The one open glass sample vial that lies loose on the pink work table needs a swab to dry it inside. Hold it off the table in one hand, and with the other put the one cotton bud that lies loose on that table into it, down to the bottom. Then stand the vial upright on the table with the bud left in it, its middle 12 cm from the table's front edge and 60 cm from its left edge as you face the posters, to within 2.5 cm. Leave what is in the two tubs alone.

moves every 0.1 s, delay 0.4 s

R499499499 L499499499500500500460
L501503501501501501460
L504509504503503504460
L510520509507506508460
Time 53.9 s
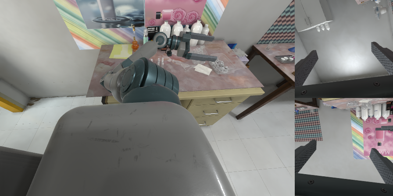C555 R624587229517507598405476518128e558623113 L578581379599507486515483597128e444620361

L516533515512510514460
L522546521516514520460
L526554525520518525500
L528557527522519529500
L526556527524519531500
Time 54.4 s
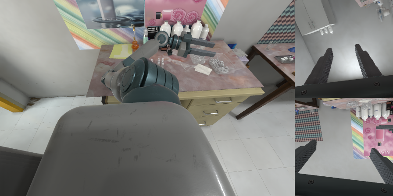C555 R624587229517507598405476518128e558623113 L580585381598513482520480596044e445618363

L523551525524518533500
L518544524525516534500
L513536521526514534500
L507528519527513534500
L499521517528511533500
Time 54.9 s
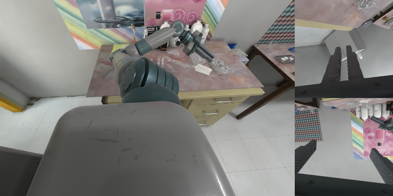C555 R624587229517507598405476518128e558623113 L591606391580551469552468579013e458600383

L490514516529510532500
L480510516530508531500
L470508517532508530500
L461509521533508528500
L453512525534508527500
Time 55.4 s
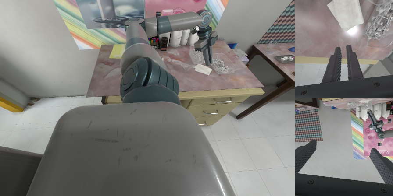C555 R624587229517507598405476518128e558623113 L595620399541589482579475556013e481569399

L450516528533508525500
L450518529530507523500
L458517525525506518500
L467514519518504513500
L479509512512503508500
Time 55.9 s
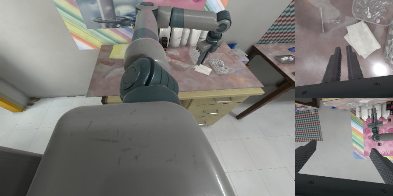C555 R624587229517507598405476518128e558623113 L581625407503597522592489537013e494555401

L488504506
hold
L497499500501500501500
hold
hold
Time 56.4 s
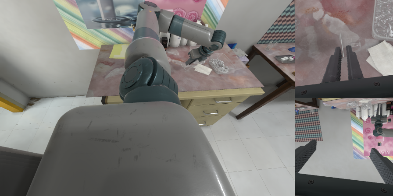C555 R624587229517507598405476518128e558623113 L567632416486586550596499529013e495555401

hold
hold
hold
L499497498
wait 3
L499500499
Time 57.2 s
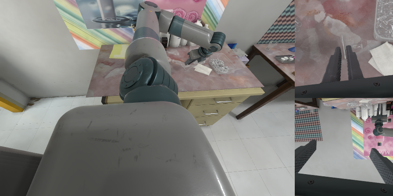C555 R624587229517507598405476518128e558623113 L566632417485585551596500529013e496555401

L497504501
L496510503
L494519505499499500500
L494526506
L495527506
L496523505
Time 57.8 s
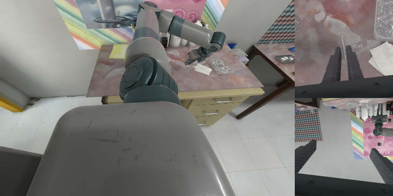C555 R624587229517507598405476518128e558623113 L566632416485585551596500529013e496555401

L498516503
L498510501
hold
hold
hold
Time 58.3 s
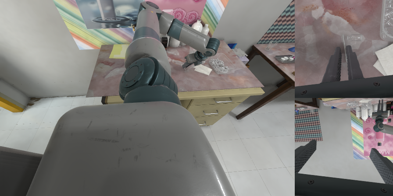C555 R624587229517507598405476518128e558623113 L565641419484585550595500530013e496555401

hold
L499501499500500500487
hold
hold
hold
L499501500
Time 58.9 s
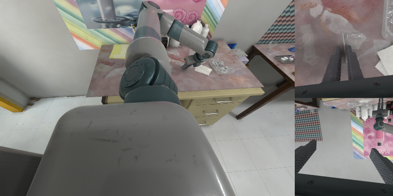C555 R624587229517507598405476518128e558623113 L564644420484585550596500530013e497555401

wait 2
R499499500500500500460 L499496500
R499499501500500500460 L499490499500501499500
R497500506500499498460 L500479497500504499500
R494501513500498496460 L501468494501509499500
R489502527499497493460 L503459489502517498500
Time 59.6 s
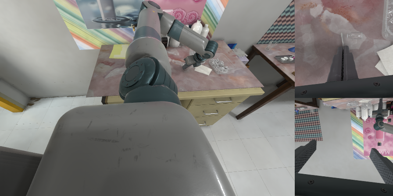C555 R624587229517507598405476518128e558623113 L564644419484585550595500530001e497555401

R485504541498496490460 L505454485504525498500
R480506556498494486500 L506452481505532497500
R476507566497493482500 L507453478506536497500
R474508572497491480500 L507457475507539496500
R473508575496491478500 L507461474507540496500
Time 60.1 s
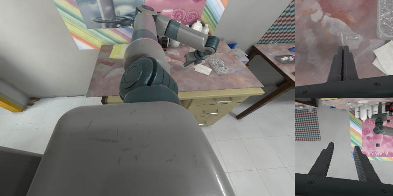C555 R622587235515507599403480516033e560625117 L565634417492585552598498518001e487562400

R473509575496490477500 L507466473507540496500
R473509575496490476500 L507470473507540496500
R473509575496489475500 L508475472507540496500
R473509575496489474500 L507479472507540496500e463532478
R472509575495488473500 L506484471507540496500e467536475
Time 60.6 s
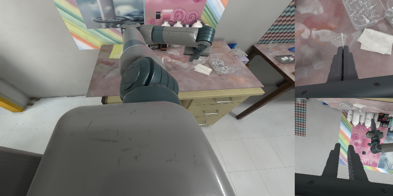C555 R613591262506508599400506506018e569630137 L568617408524580555595494468001e471577395

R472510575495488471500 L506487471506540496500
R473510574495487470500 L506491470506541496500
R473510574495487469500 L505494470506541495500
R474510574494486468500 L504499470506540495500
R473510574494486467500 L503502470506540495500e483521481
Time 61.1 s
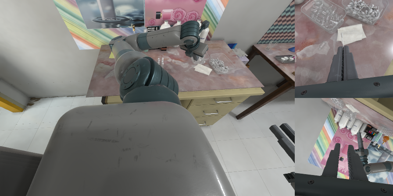C555 R604594289496513599407536491018e577630156 L571609399551575542568495427001e459587388

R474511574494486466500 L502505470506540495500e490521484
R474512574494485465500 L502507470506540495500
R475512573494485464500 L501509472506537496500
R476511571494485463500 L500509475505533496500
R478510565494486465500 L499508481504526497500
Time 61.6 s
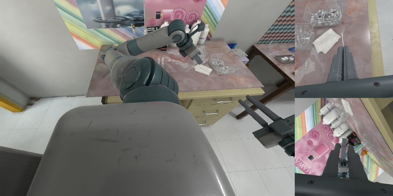C555 R594599319485524596434570472018e587621181 L573608387571570513518499402001e448595380

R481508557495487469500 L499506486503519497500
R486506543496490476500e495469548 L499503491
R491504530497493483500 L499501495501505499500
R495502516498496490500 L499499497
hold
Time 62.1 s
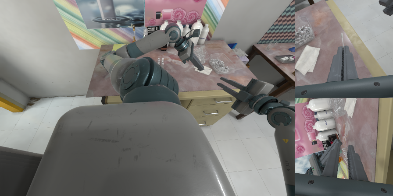C555 R589602347481540590481588457018e597603206 L579610375573566482471507405001e452597375

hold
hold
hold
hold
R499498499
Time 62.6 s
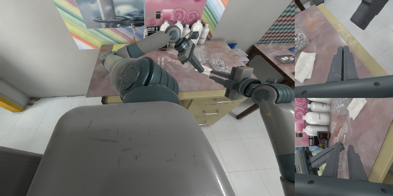C555 R585604360483548586507588452018e596594219 L579611373572565476462509408001e452597375

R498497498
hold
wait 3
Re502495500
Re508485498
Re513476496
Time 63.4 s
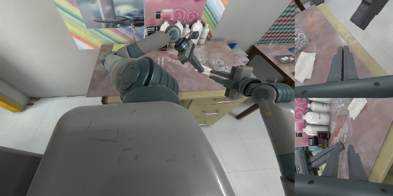C555 R585603360483548586507588452018e596594220 L579611373572565476462508408001e452597375

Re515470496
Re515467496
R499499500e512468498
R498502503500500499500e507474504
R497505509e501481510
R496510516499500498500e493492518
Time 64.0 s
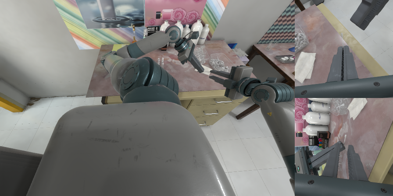C555 R584603360483548586507588452018e600585218 L579611373572565476462508408001e452598375

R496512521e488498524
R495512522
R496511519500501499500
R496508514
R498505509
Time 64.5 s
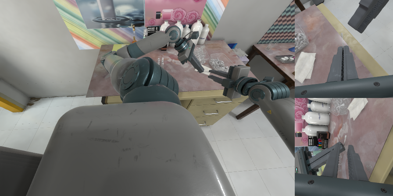C555 R584605362483549586508587452018e602578220 L579611373572565476462509408001e452598375

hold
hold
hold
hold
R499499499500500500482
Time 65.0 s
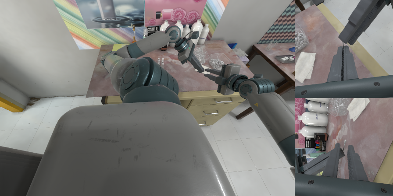C555 R583609370484549586509587452018e597579227 L579611373572565476462508408001e452597375

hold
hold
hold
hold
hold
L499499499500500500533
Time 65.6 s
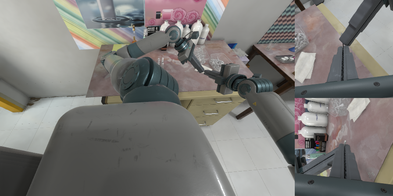C555 R583610370484549586509587452001e597579227 L579611373572565476462508408001e452597375

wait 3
L498498499
L495495500
L492492502
L487488507500498501500
R498498498500500499500 L484488515500496501500
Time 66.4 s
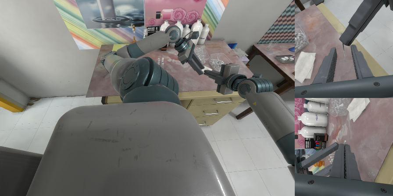C555 R583610370484549586509587451001e597579227 L579611373572565476462508408034e452597375

R498498497500499496500 L485494528499490503500
R499497494501497492500 L489504542499484505500
R500496490502495485500 L496516556498477507500
R501494486503492478500 L502527566497473508500e505492507
R501493484504490471500 L506535571497470508500e510492510
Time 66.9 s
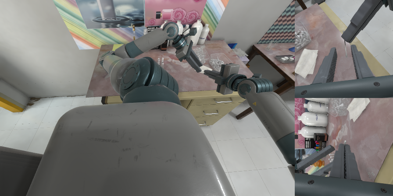C555 R583610370485549586509587451001e597579227 L575608376572566478464508407034e451597374

R501492483504488466500 L507538572497470508500e515491513
R502491485505488463500 L506538567498472508500
R503489487505487463500 L505533557499475507500
R505488491505487463500 L503526543499481505500
R507488494504487462500 L502517529500487504500
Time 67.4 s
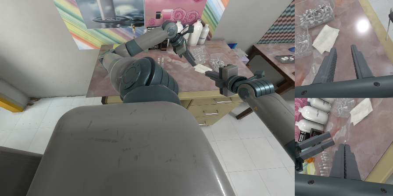C555 R583608366491550586540581458001e601575223 L575618402568573500499501400034e452594376

R508487499505487462500 L500509516500492502500
R508487502505487462500
R511486506505488463500
R511485509505488463500
R511486511504489466500
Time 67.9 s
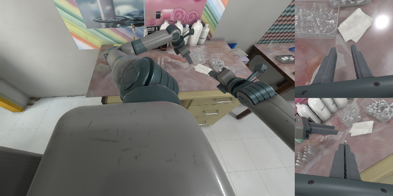C555 R585604362500547588579555472001e604569220 L576628419561578514523500403034e457593380

R510488511503490470500e496495509
R509490509503493478500e496502508
R506493506502495485500e497506504
R503495503
R501497501501499496500
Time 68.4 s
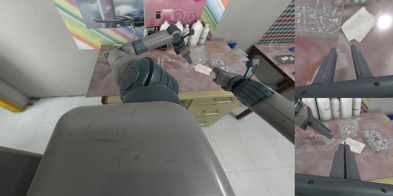C555 R590599366506539592599510489001e604562221 L576629420560578516525500403034e457593380

hold
hold
R499498499
hold
L499499501500501500500
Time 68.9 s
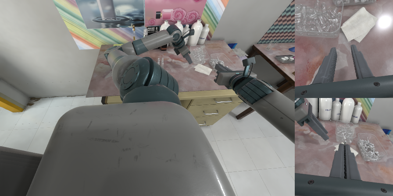C555 R592598368507536593600493495001e604562222 L576629420561578516525500403034e457593380

L496501506500503500500
L494505511500505499500
L493513516501507499500
L494520518501507498500
L497525514501506499500
L500526508
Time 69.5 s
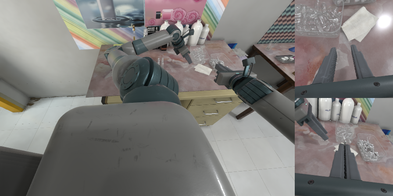C555 R592597368507536593600493495001e604563222 L576629421561578515524500403034e457593380

L502520503
L502513500500500500500
hold
hold
hold
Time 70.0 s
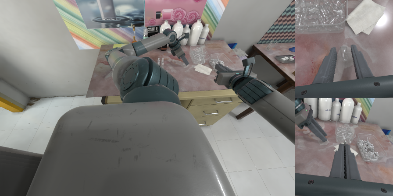C555 R592597368507536593600493495001e604563222 L575638427563577510516500401034e458595379

L499499499
hold
hold
L499498499500500500466
hold
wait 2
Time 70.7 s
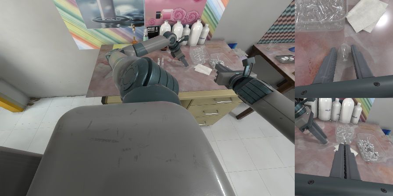C555 R592597368507536593600493495001e604563222 L575641427563577511516500401034e458596379

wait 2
L499494499
L500488499499499500500
L502479497496497500500
L504472495493493501500
L507466491487487502500e513482514
L510462488481482504500e518477518
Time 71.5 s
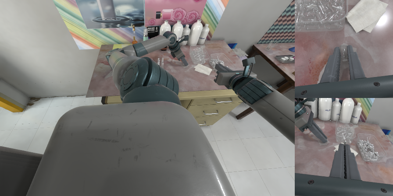C555 R592597368507536593600493495001e604563222 L575641427563577510516500401017e458596379

L513463483475477504500e523476519
L515466480472474505500
L515470477470472505500
L514473475469472505500
L513477473469471505500
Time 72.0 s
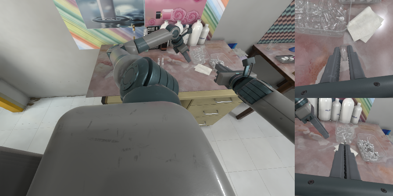C555 R592597368507536593600493495001e604563222 L577630425560579508528489405017e461591383

L513480471469471505500
R498499499500499499500 L512484469469471506500e516487509
R497499498500498498500e499505501 L511488466468471506500e512489507
R494498497501497497500 L511493464468471505500
R492498496501497496500 L510498462469471505500
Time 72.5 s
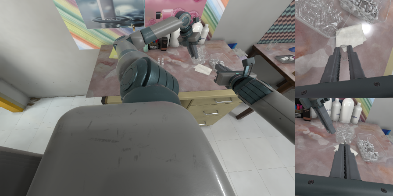C555 R592598368507536593600493495001e603563222 L584618416553584495564456437017e472583390

R491498496502496495500 L509502460469471505500
R490498496502496495500 L508506458469472505500
R492498496501497496500 L507512455468472505500
R494498497501498497500 L506516454469472505500e490515492
R496501499 L504519455471473505500e488517491
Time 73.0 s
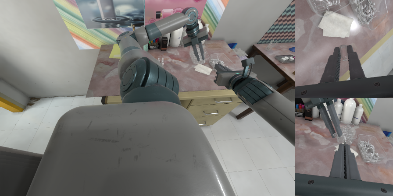C555 R591597368506535594599490498001e604565221 L589615402552583480583445490017e475581391

R498504500 L503519458474476504500e487517490
R500510502e496511504 L501516466480482503500
R501515505e494516505 L501511476486487502500
R502520506e492523506 L500507485492493501500
R502520506e491524507
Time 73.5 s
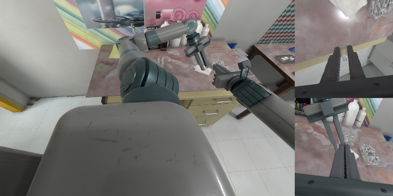C555 R588597367504533594599485501001e604566220 L592621385557575468580458543017e471587388

R502517505e492519507
R501512503e494511506
Re496506505
R500502500
hold
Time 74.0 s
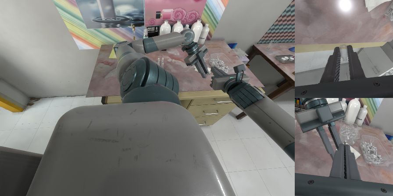C555 R589603369504533594599485501001e602572222 L592625377560571464573468560017e469590386

hold
hold
R498499499
R498501500
R498503501
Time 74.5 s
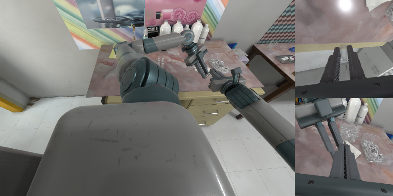C555 R590607370504533594599485501001e601576223 L592626377560571464573468560017e469590386

R499505501
R499505501
R500506501
R500505501
R501506501
R501505501
R500506501
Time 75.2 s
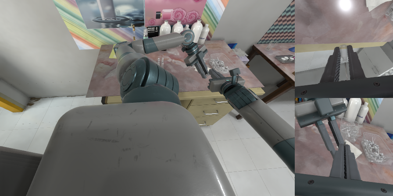C555 R590609371504533594599485501001e600577223 L592626377560571464573468560017e469590386

R500505501
R500505501
R500505501
R500505501
R500505501
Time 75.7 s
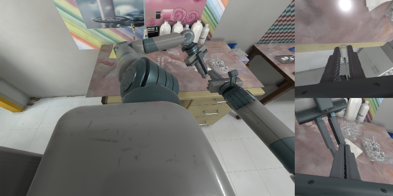C555 R590611372504533594599485501001e599579224 L592625377560571464573468560017e469590386

R500505501
R500506501
R500506501
R500505501
R500504501
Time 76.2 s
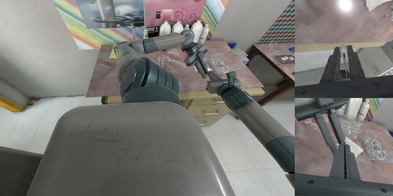C555 R590614372504533594599485501001e598580225 L592625377560571464573468560017e469590386

R499503500
R499502500
hold
hold
R499500499 L499498499
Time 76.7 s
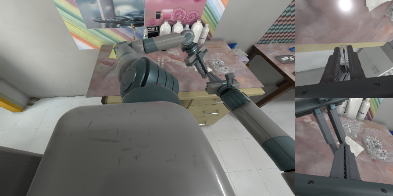C555 R591616373504533594599485501001e597581226 L592626377560571464573468560017e469590386

hold
hold
R500500499500500500514
hold
hold
hold
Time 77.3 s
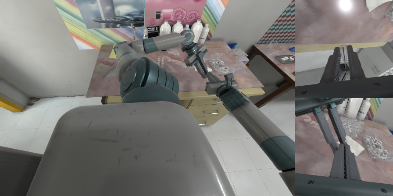C555 R591617373504533594599485501001e597582226 L592626377560571464573468560017e469590386

R499498497
R498496494
R498492487
R498486478
R498478470 L496499500499498500500
R498469464 L490501502498495500500
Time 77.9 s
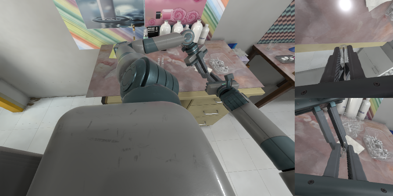C555 R591617373504533594599485501015e597582226 L592625377560571464573468560017e469590386

R497463461 L478504505495490501500
R497461461 L464506510491483501500
R497464466 L449508515487476501500
R497472474 L436510519484470501500
R497481483 L428511521483467502500
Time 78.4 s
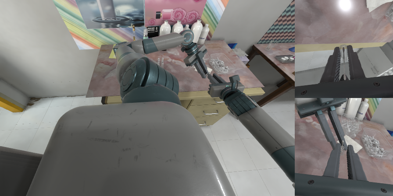C555 R591610364504533594599485501015e603579215 L591626378561571465571469563017e466592384

R499489490 L426510522483466502500e440528438
L434511520484470502500e454530441
L446514516487475501500e467526449
L462518511490483501500e480519463
L478520506494490501500
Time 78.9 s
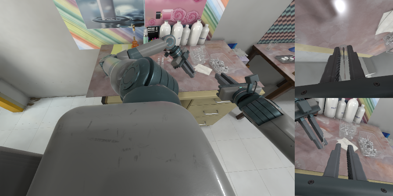C555 R590599353504533594599485501015e608573207 L572629384570566474548483586017e447601370

L489518503
L496514500
L498510499500499500500
L499506499
L499503499
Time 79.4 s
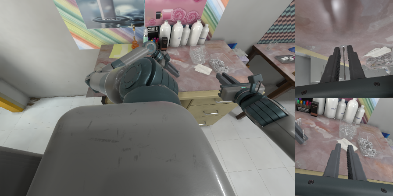C555 R590598352504533594599485501015e609572206 L552635390575564486518499598017e434610351

hold
R499499499
hold
hold
L499500499500500500525
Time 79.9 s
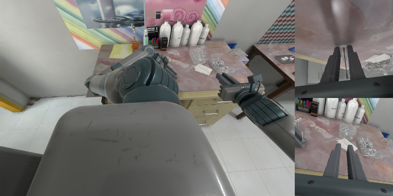C555 R590598352504533594599485501015e609572206 L551640390576564487516500599017e433612348

hold
hold
hold
L498497500
L496494500
L491488501
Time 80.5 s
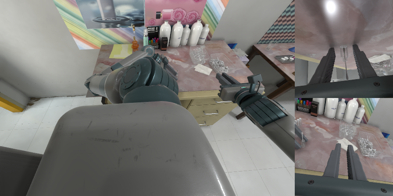C555 R590598352504533594599485501015e609573206 L551640390576564487517500599042e433613348

L484480501
L478471502e492492498
L474462503e495498496
L472456504e495496498
L472454504e500500500
L475458503e502501502
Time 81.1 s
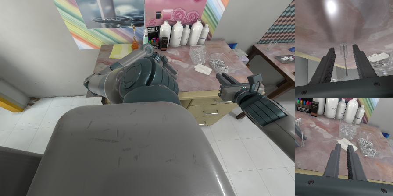C555 R590598352504533594599485501015e609572206 L548636391576564487516500599042e431610348

L481467502e503501503
L487478501e501498503
L493487500e501498503
hold
hold
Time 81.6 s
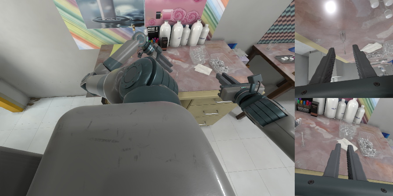C555 R590598352504533594599485501015e609573206 L538620393576564487516500599042e430610347

hold
hold
hold
hold
hold
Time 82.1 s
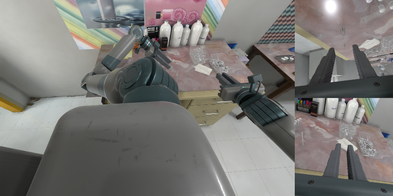C555 R590598352504533594599485501015e609572206 L535616393576564487516500599042e430609347

hold
hold
hold
hold
hold
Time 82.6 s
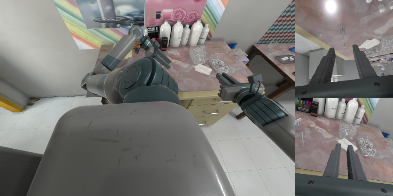C555 R590598352504533594599485501015e609572206 L535616393576564487517500599042e430609347

L499499499
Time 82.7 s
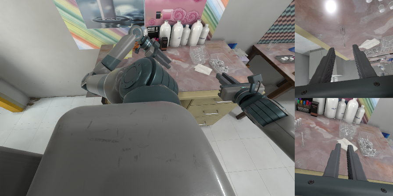C555 R590598352504533594599485501015e609572206 L535616393576564487517500599042e430609347

hold
hold
hold
hold
hold
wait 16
done
